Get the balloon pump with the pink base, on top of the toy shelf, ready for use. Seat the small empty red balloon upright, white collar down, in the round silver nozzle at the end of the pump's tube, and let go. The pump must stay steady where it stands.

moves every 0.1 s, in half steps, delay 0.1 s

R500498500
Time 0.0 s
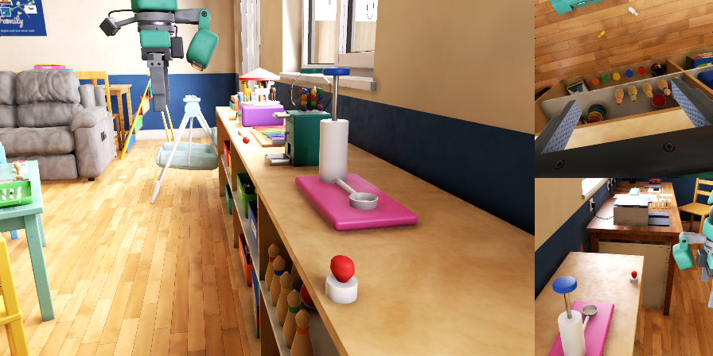C516 R448517440499600500482500598110e416403422

R504498495
R509498486501500498500
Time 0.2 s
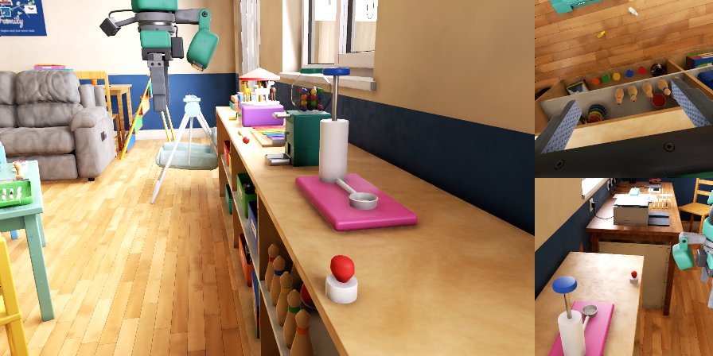C516 R449517440499600500482500598110e416403422

R521502473499502496500
R534504458500504494500
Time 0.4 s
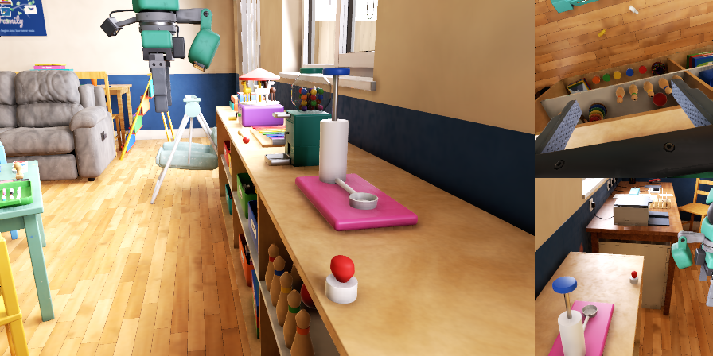C516 R451517437501600500483500599110e417403420

R550508440501504490500
R559510426500506485500
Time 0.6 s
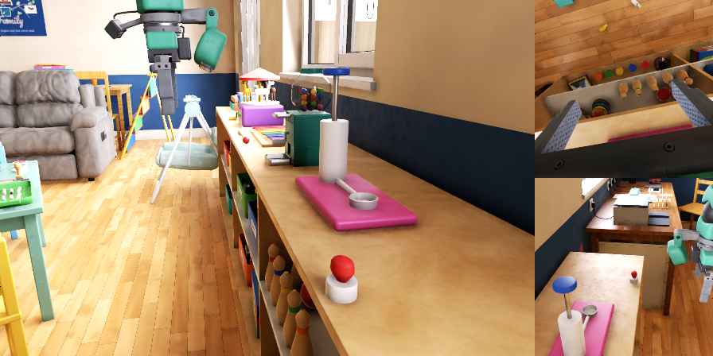C516 R456518431504600500485500599110e420404415

R563514421499506483500
R566516418500506481493
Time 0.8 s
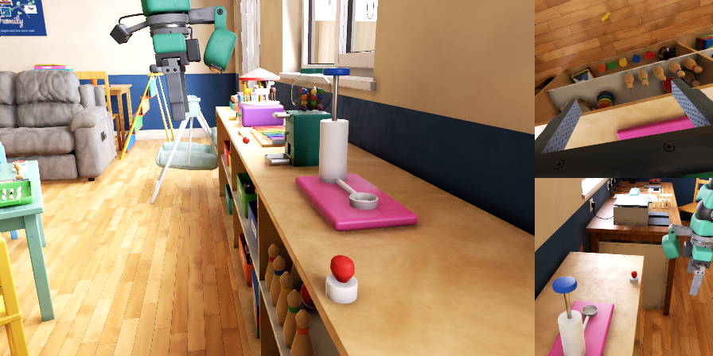C516 R464520422510599500487501599110e423406410

R564518417500508481500
R566518418500510479485
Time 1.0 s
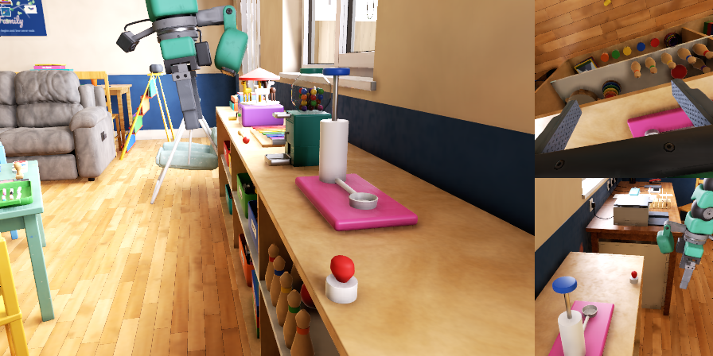C516 R469521415515599500489501599109e424407407

R564520417501510477500
R566520418501508477493
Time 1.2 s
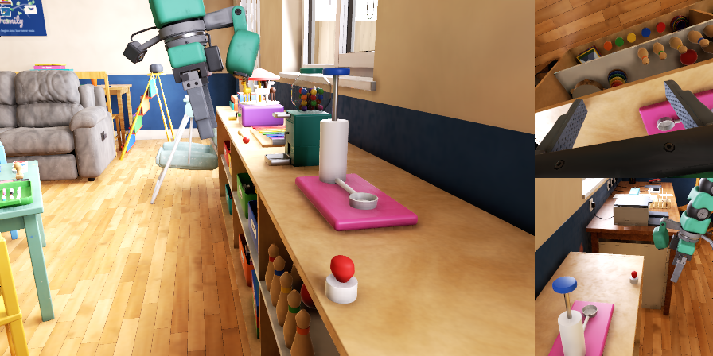C516 R478525404524597500494501600095e429411398

R566522418499508477500
R565526420499510477493
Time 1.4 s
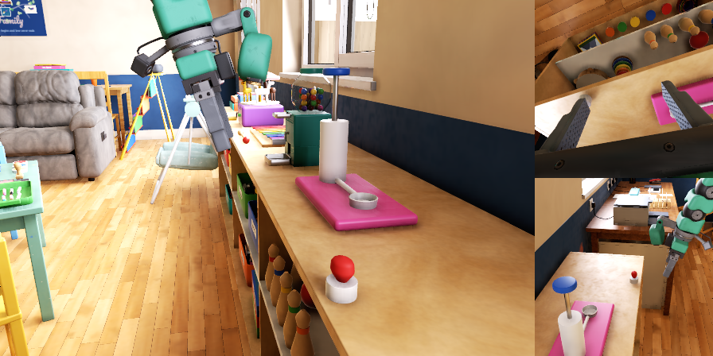C516 R483527397530596500496501600088e430412395

R566528422501508477500
R566532422500508479492
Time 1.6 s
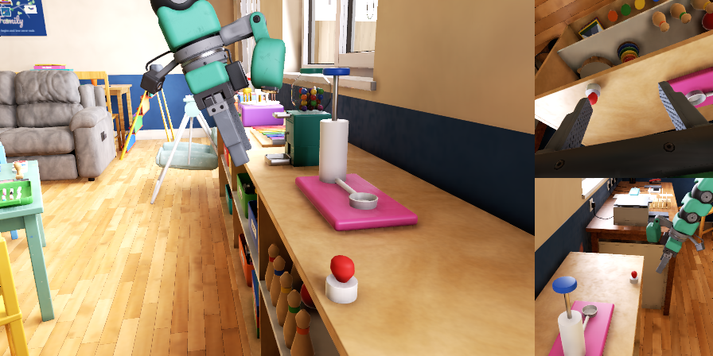C516 R490530389537593499500501600081e434416390

R565536426500508481500
R565540432500506481493
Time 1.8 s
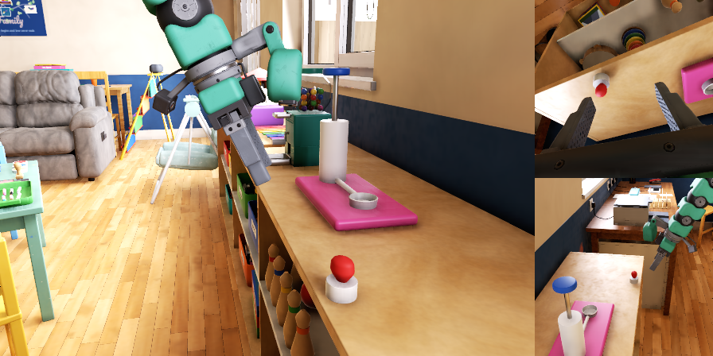C516 R500535379545589498504501600073e440424381

R558546441499506483500
R554544454500506485500
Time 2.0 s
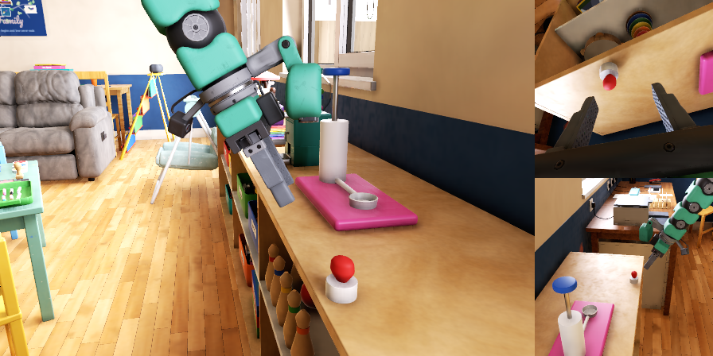C516 R507541372550587497506500600066e444431376

R544540468499504489500
R534536479
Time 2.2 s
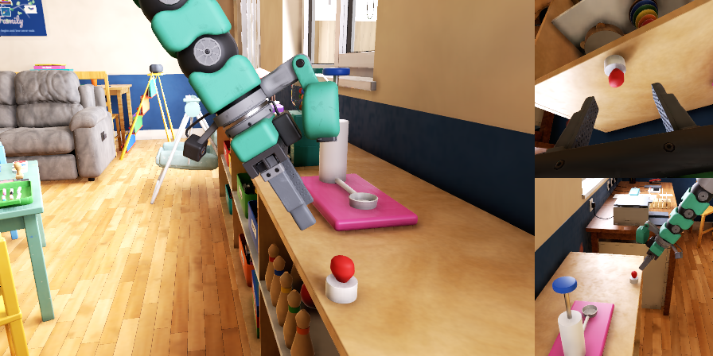C516 R511544369552585496507500600066e446434374

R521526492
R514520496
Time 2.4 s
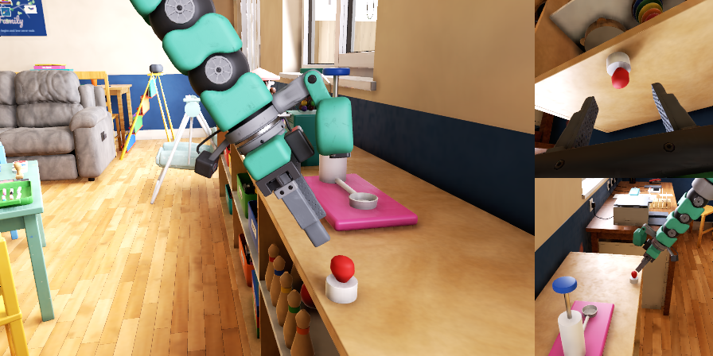C516 R514548367553585496508500600066e448439373

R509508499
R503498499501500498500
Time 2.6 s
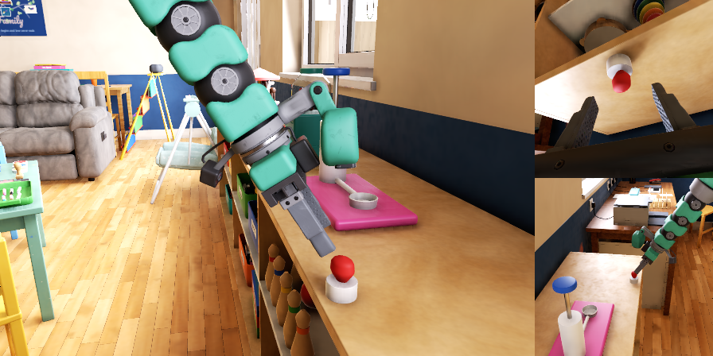C516 R516551367553585496508500600066e450443372

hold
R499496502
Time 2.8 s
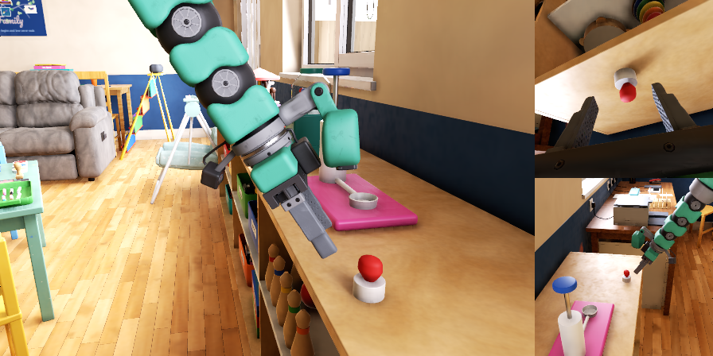C516 R515550366553584496508500600066e450443372

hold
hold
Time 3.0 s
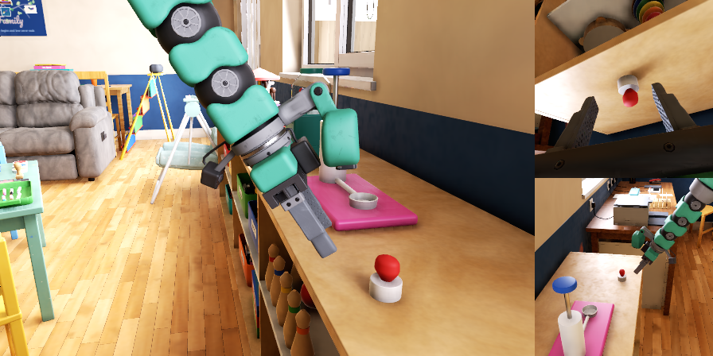C516 R516550367554584496508500600066e450443372

R504496499
R511496497
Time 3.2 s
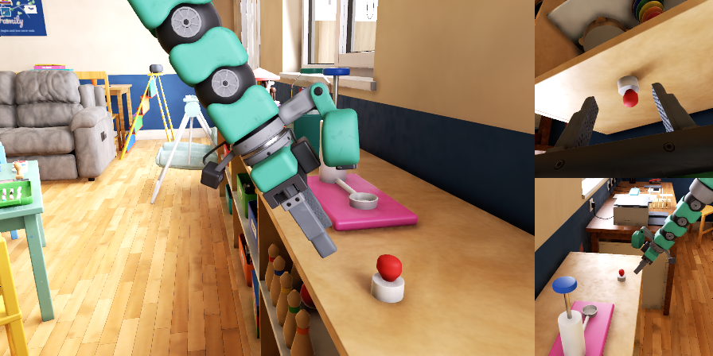C516 R516550367554584496508500600066e450443372

R523496499
R538498499
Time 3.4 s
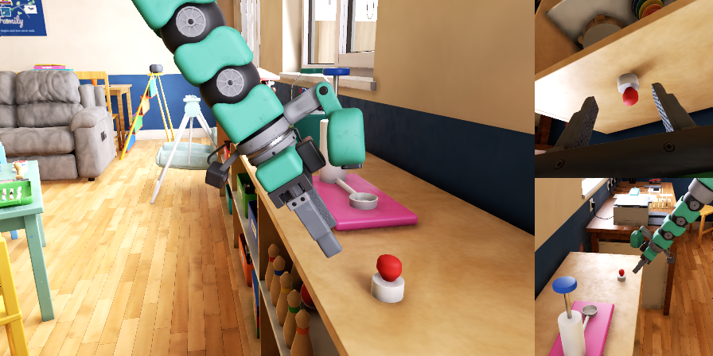C516 R518550366554584496508500600066e451443372

R550508501501500498500
R559518498
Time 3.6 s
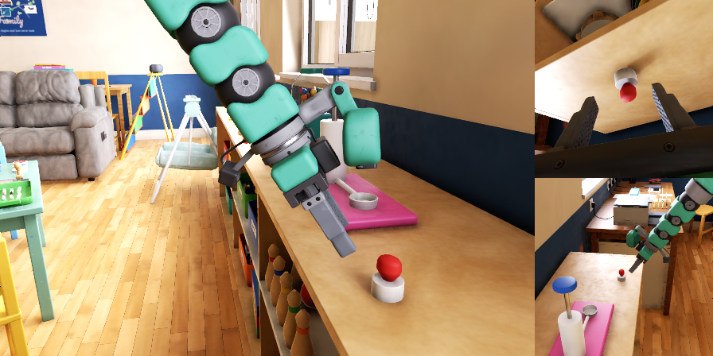C516 R523550366554584496508500600066e452444371

R551528497499500497500
R541530496
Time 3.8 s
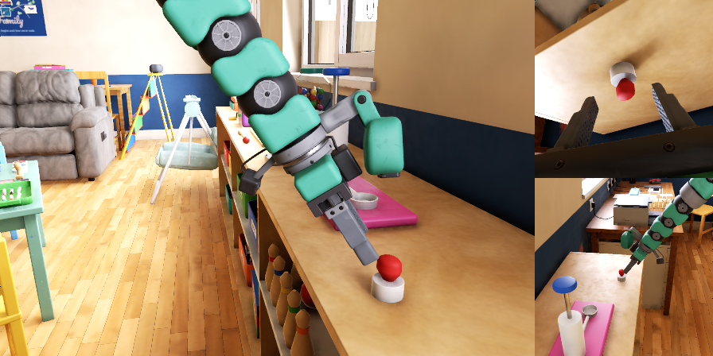C516 R530554366554584496508499600066e456452371

R528532496
R522526496
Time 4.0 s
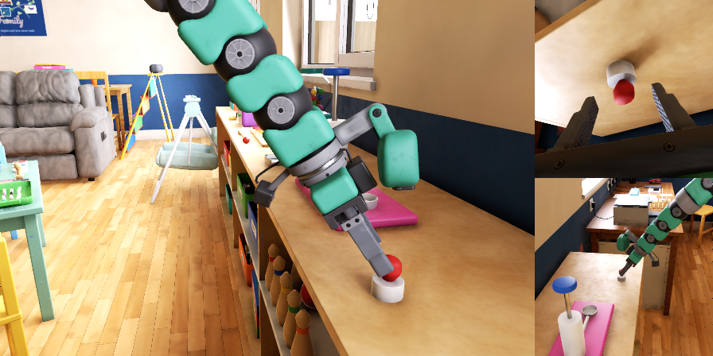C516 R533557366554584496508500600066e457455372

R513522498
R509512499
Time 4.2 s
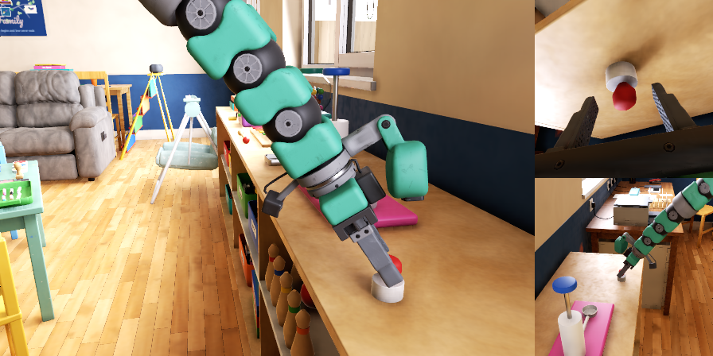C516 R536561366554584496508500600066e460461372

R504502501
hold
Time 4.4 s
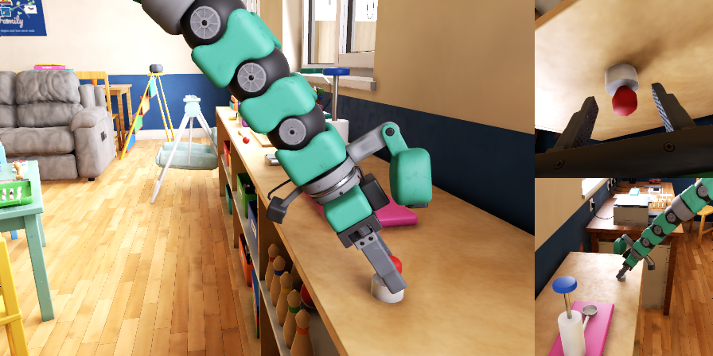C516 R536562366555584496508500600066e460461372

R498498499500500500460
R498496499500500500460
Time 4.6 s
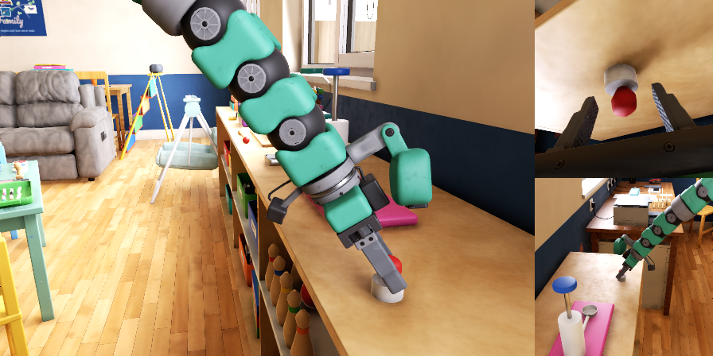C516 R536562366555584496508500600065e460462372

R500496500500500500460
hold
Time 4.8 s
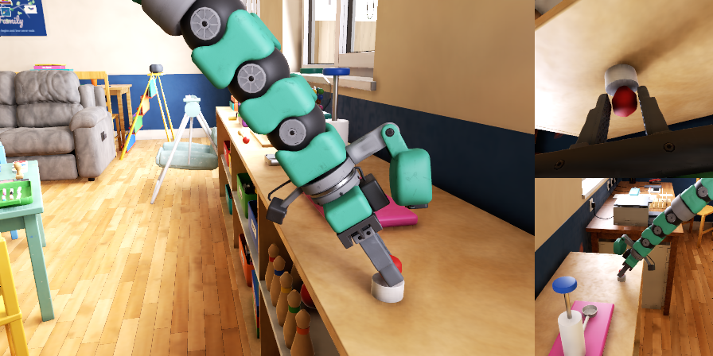C516 R536562366555584496508500600029e460462372

hold
hold
R498496499501500498496
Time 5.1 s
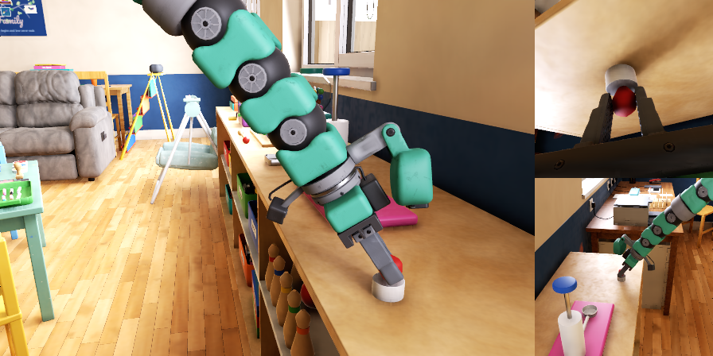C516 R537562366555584496508500600027e460462373

hold
hold
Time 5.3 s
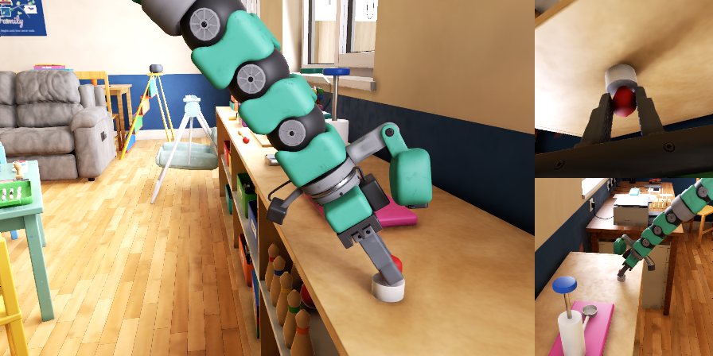C516 R536562366555583496508500600027e460462372

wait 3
R498494499
hold
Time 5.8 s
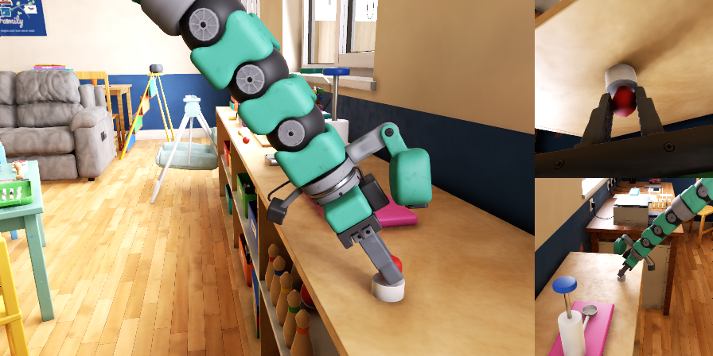C516 R536562366555583496508500600027e460461372

R498494499
hold
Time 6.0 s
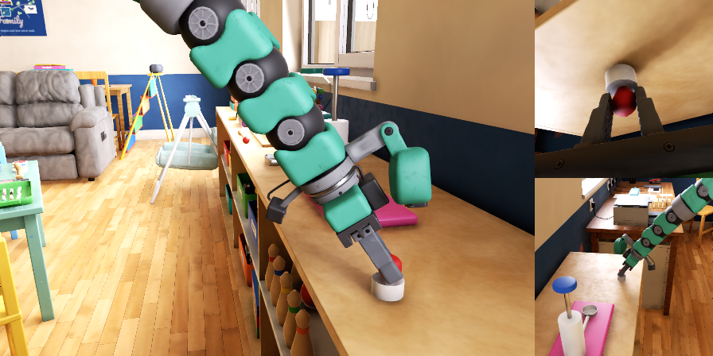C516 R536561366555583496508500600027e460461372

hold
R500496500500500500505
R499490502
R499480504
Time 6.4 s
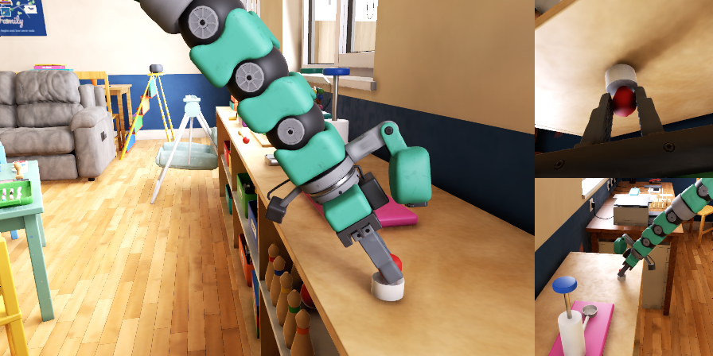C516 R536561366555583496508500600027e460461372

R502466515
R505458531499498502500
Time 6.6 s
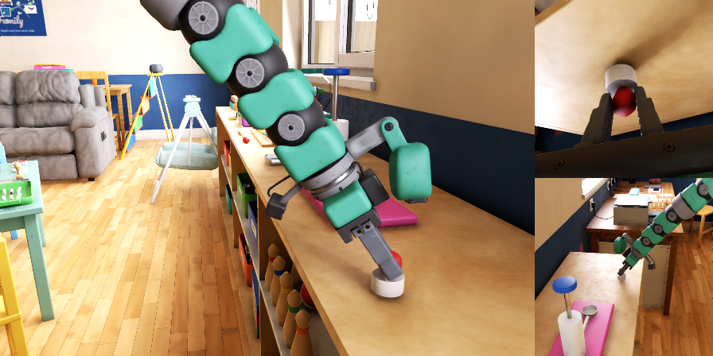C516 R536559366555583496508500600027e460460372

R508456555499494502500
R511458573500490500500
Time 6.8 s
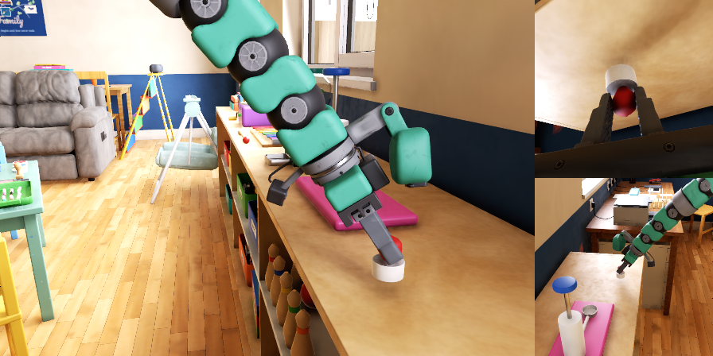C516 R537554370555584497506500600027e459455377

R514462590500486500500
R514468597500484500500
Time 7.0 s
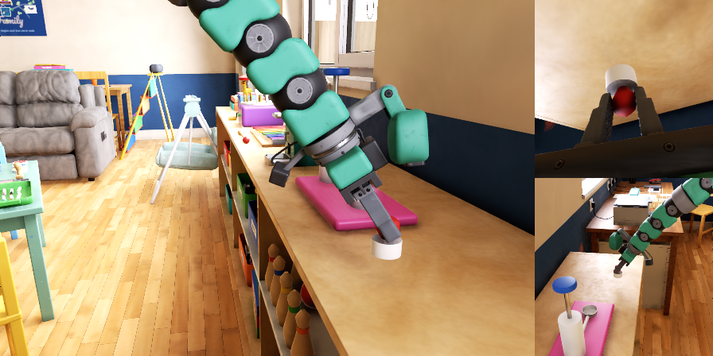C516 R538551377555584498503500600027e459453380

R514476601500484500500
R514482603500482500500
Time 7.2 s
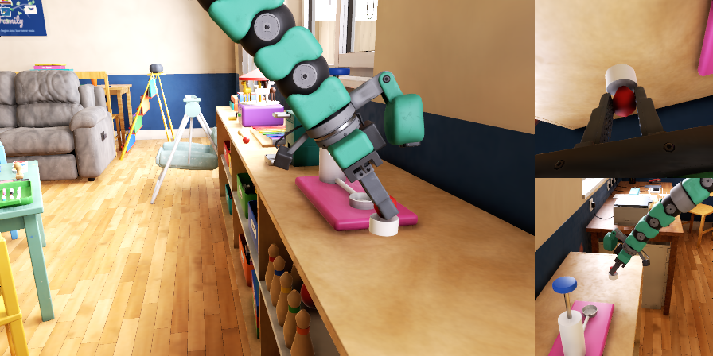C516 R540547390555584502496500600027e460451389

R514488601500482500500
R514490601500482500500
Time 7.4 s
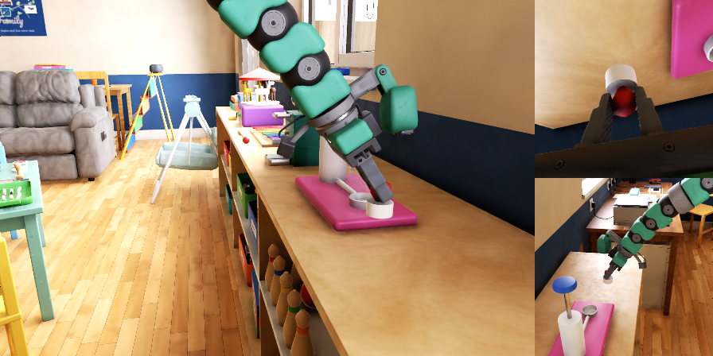C516 R542545401554584505489501599027e460452396

R514496603500484500500
R514500597503486499500
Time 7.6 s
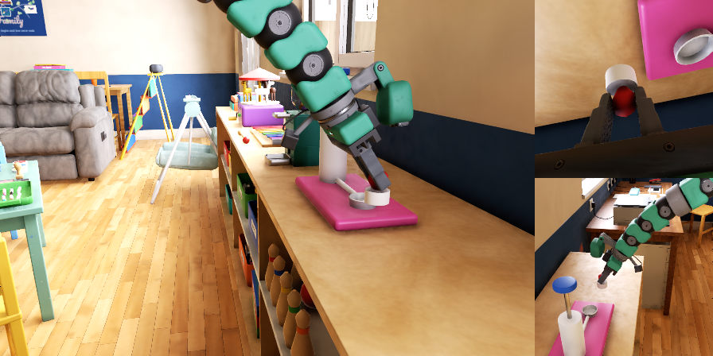C516 R543545410554584508484501599027e460452399

R514500590503488499500
R508504574500490500500
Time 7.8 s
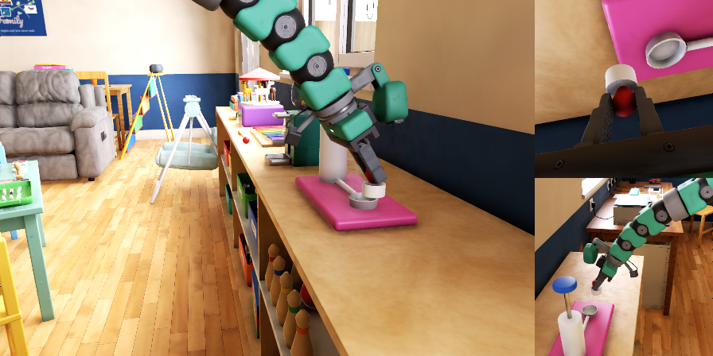C516 R545545424553584512478500597027e461457408

R507508559
R506510546501498498500
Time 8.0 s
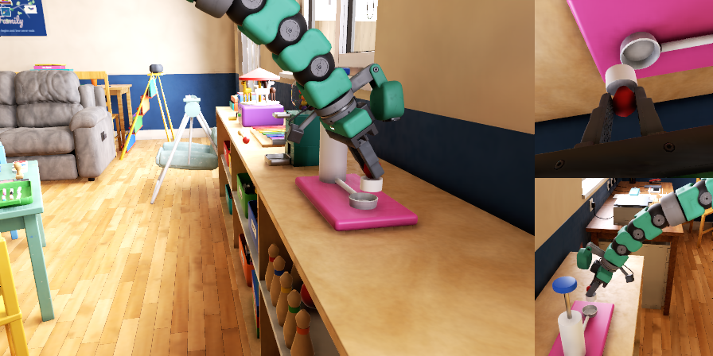C516 R546546431552584513475501597027e462460412

R502510526
R501506511
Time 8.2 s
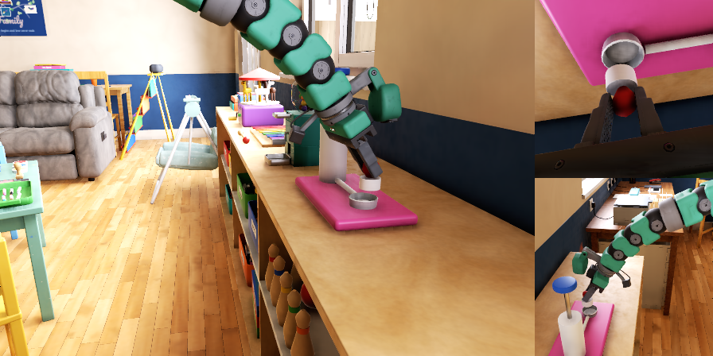C516 R547548435552584513474501597027e462462414

hold
R499498502
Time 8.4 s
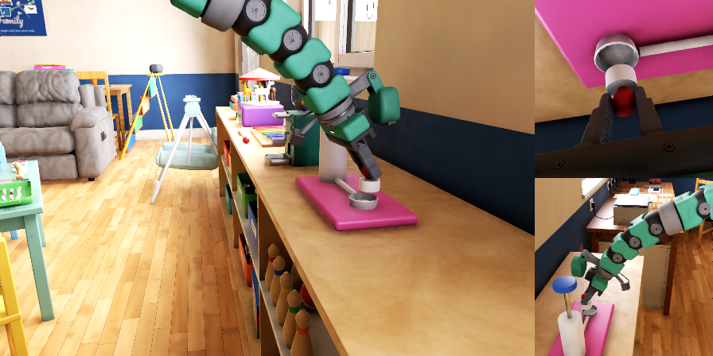C516 R547549436553584513474501597027e462463415

hold
hold
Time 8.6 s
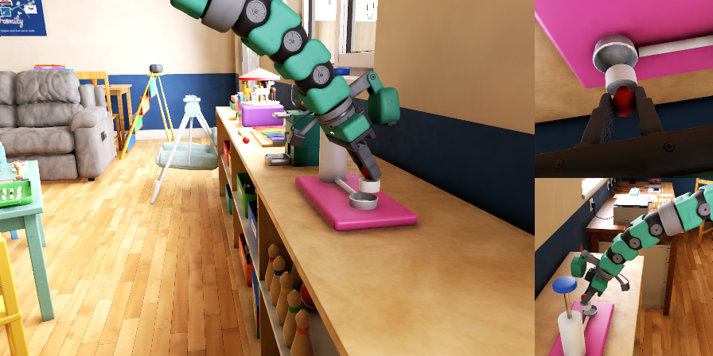C516 R547549437553584514474501597027e462463415

hold
R494500498
R490502497
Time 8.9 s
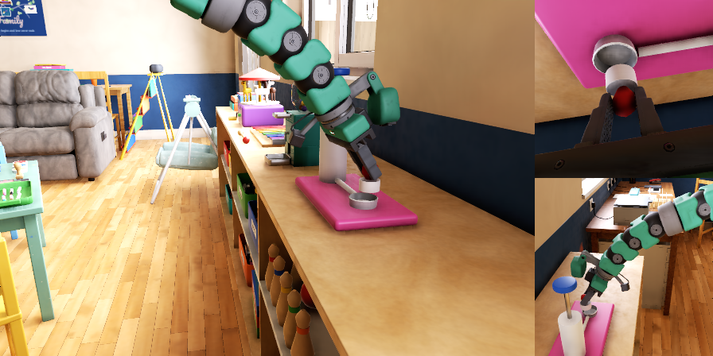C516 R547549437553584514474501597027e462463415

R489502496
R490502497
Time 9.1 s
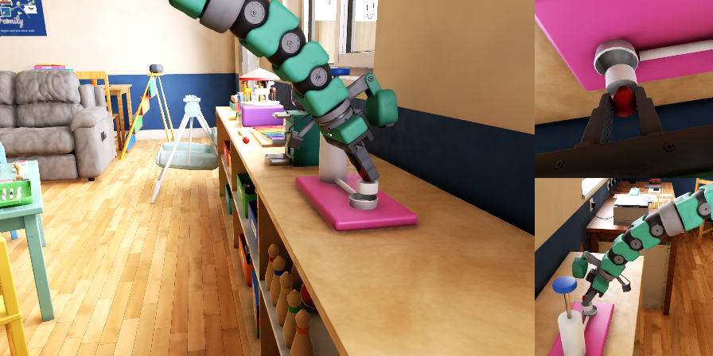C516 R546550436553584514474501597027e461463415

R490502497
R490502497
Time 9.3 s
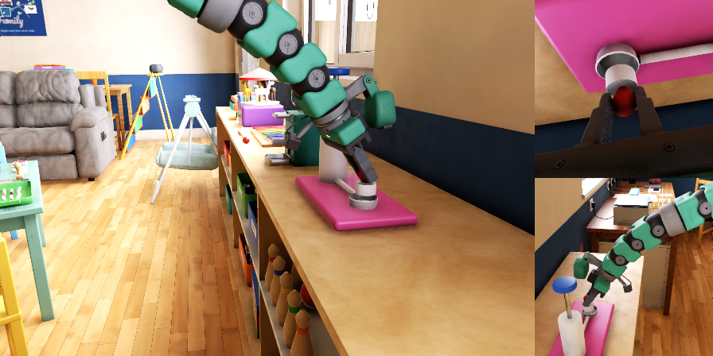C516 R545551436553584514474501597027e461462415

R492504498
R496506499
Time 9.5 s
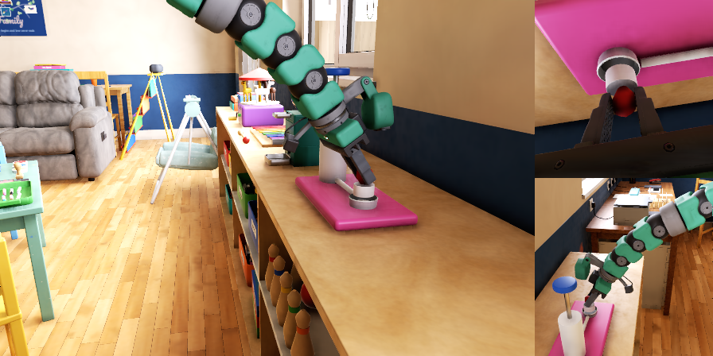C516 R544552436553584514474501597027e461462414

R500506500
R500506500
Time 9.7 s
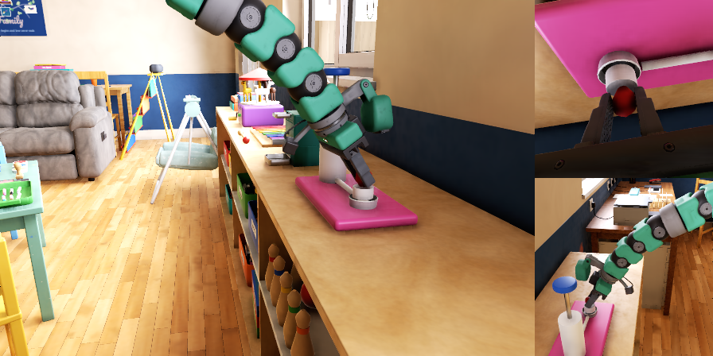C516 R544553436553584513474501597027e461463414

R498506499
R498506499
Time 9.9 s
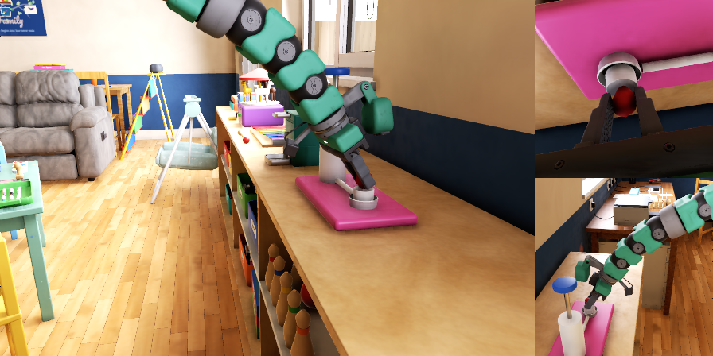C516 R544553436553584513474501597027e461464414

R498506499
R498504499
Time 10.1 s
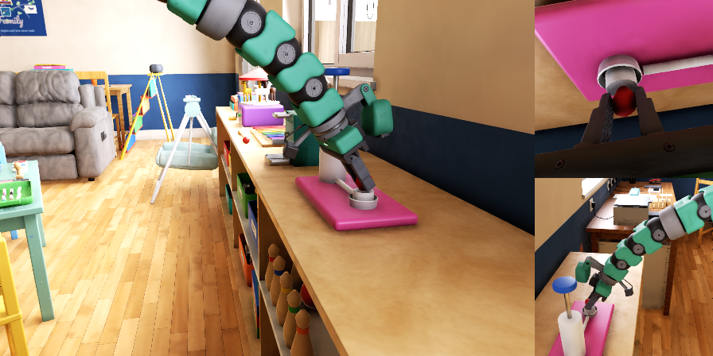C516 R544554436553584513474501597027e461465415

R498502499
R498500499
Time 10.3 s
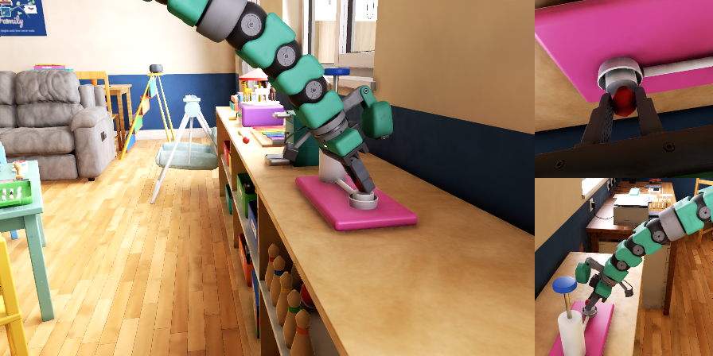C516 R544555436553584514474501597027e461465415

R498500499
hold
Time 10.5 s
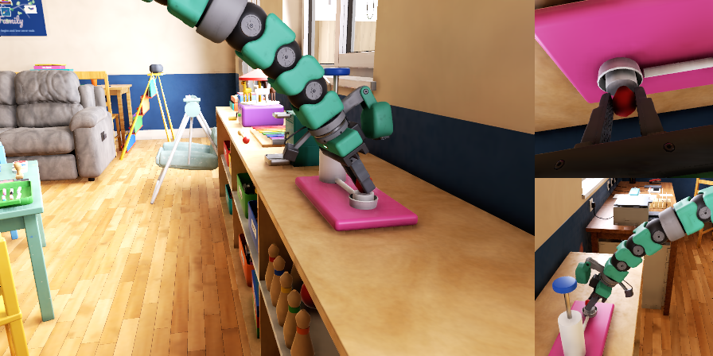C516 R544555436553584514474501597027e461466414

R498496499
hold
hold
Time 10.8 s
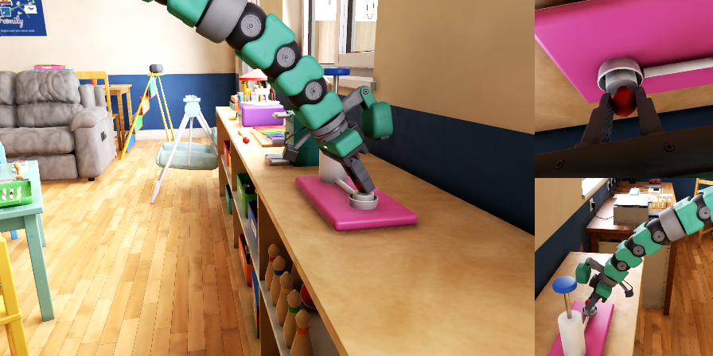C516 R544555435553584514474501597027e461465414

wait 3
R498498499500500500526
hold
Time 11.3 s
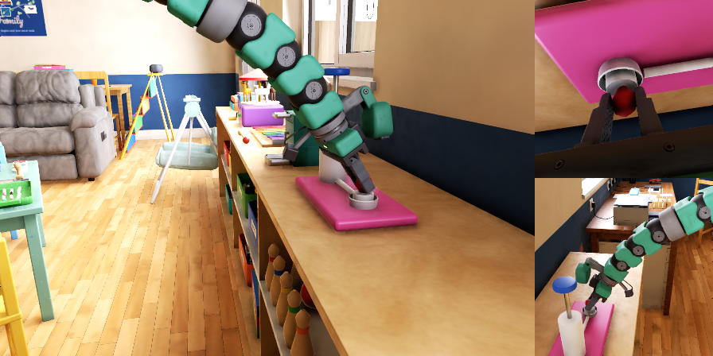C516 R544555435553584513474501597027e461465414

hold
hold
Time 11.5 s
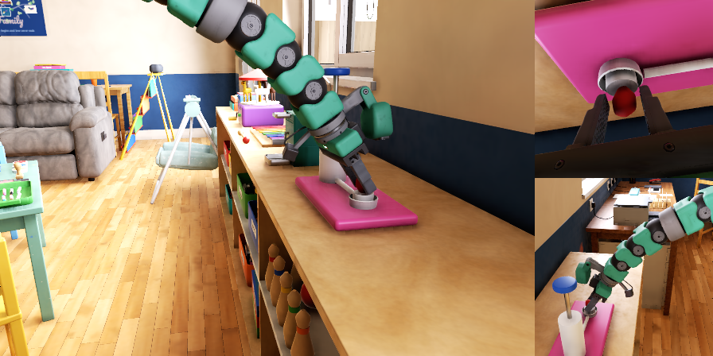C516 R544555435553584513474501597053e461466414

R498496499500500500513
R494490498
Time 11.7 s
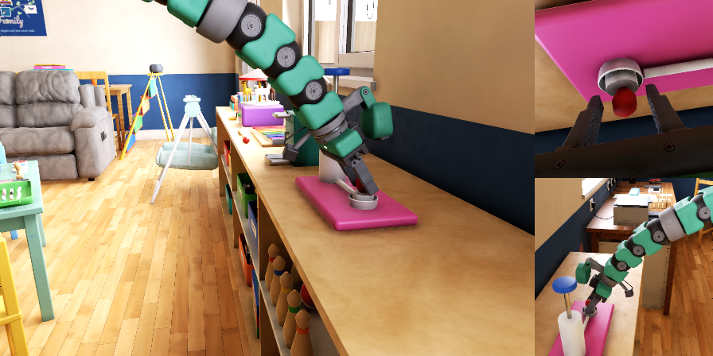C516 R544555435553584513474501597066e461465414

R490482499500500500511
R480464496
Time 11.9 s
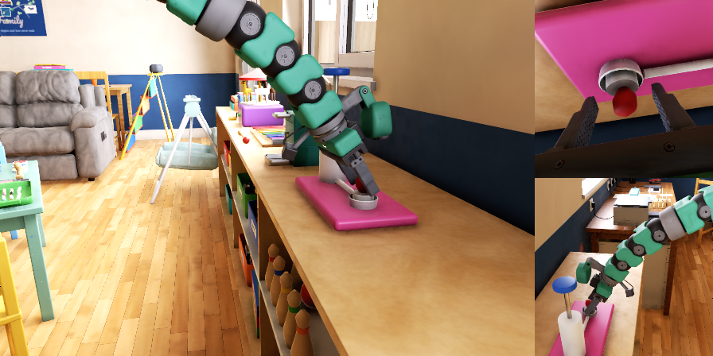C516 R543554435552584513474501597077e461463414

R473446494501500498511
R461432490
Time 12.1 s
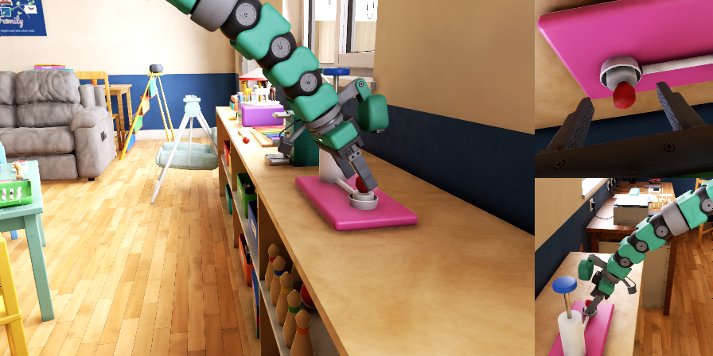C516 R541550435553584514474500597088e460460414

R455422490499500502511
R455424490
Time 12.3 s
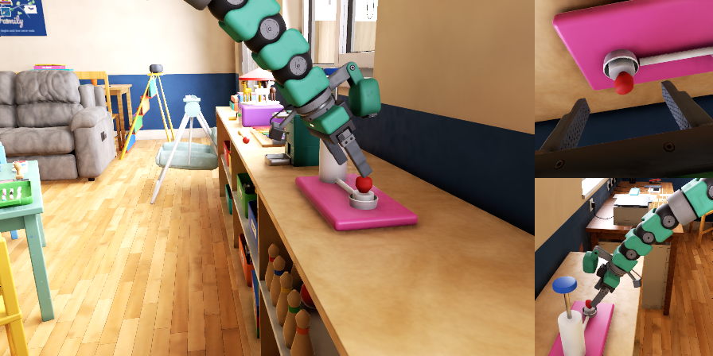C516 R536543433553583514474500597099e457452413

R465432491500500500511
R475454492
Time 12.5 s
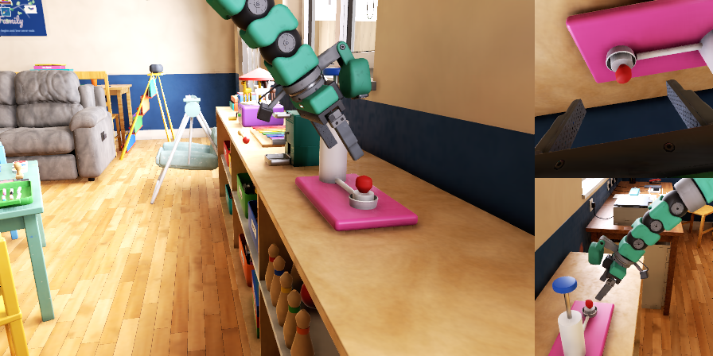C516 R531534432553583514475500597110e452439412

R485468495
R490488497
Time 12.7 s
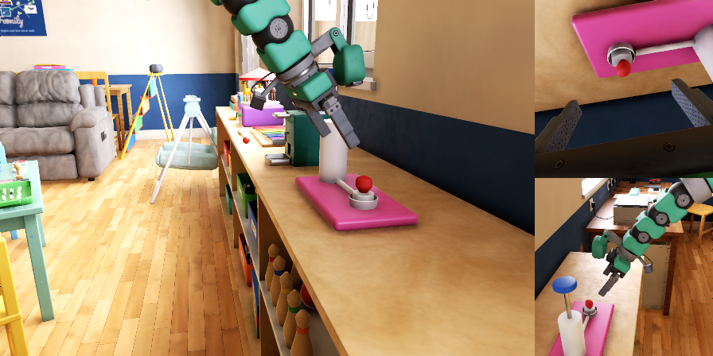C516 R529530432553583514474500597110e450436411

R496494499499500502500
hold
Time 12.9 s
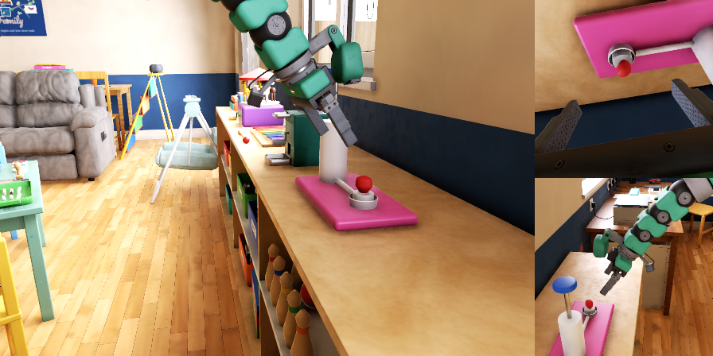C516 R529530431553584514474500597110e450435411

hold
hold
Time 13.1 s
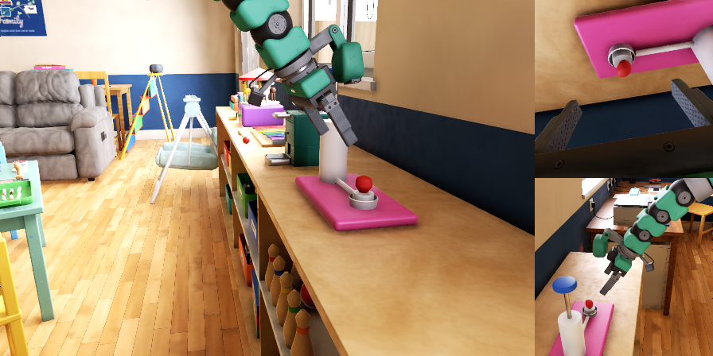C516 R529530432553584514474500597110e450435411

hold
hold
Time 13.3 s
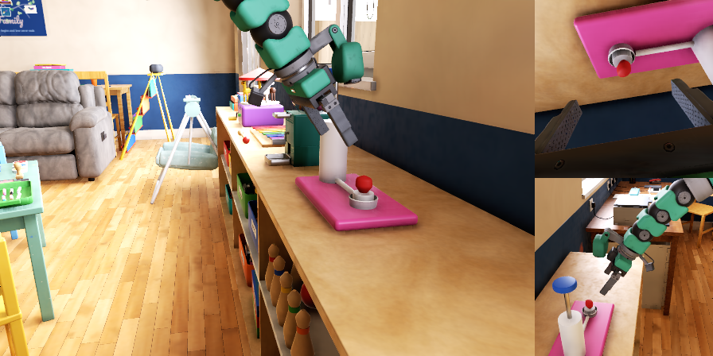C516 R529530432553584514474500597110e450435411

hold
hold
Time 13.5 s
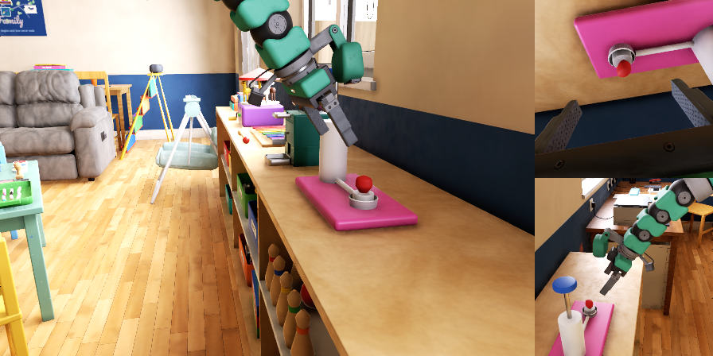C516 R529530432553584514474500597110e450435411

hold
hold
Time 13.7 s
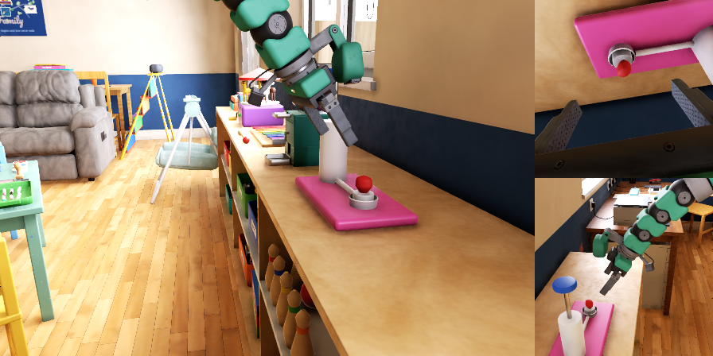C516 R529530432553584514474500597110e450435411

done
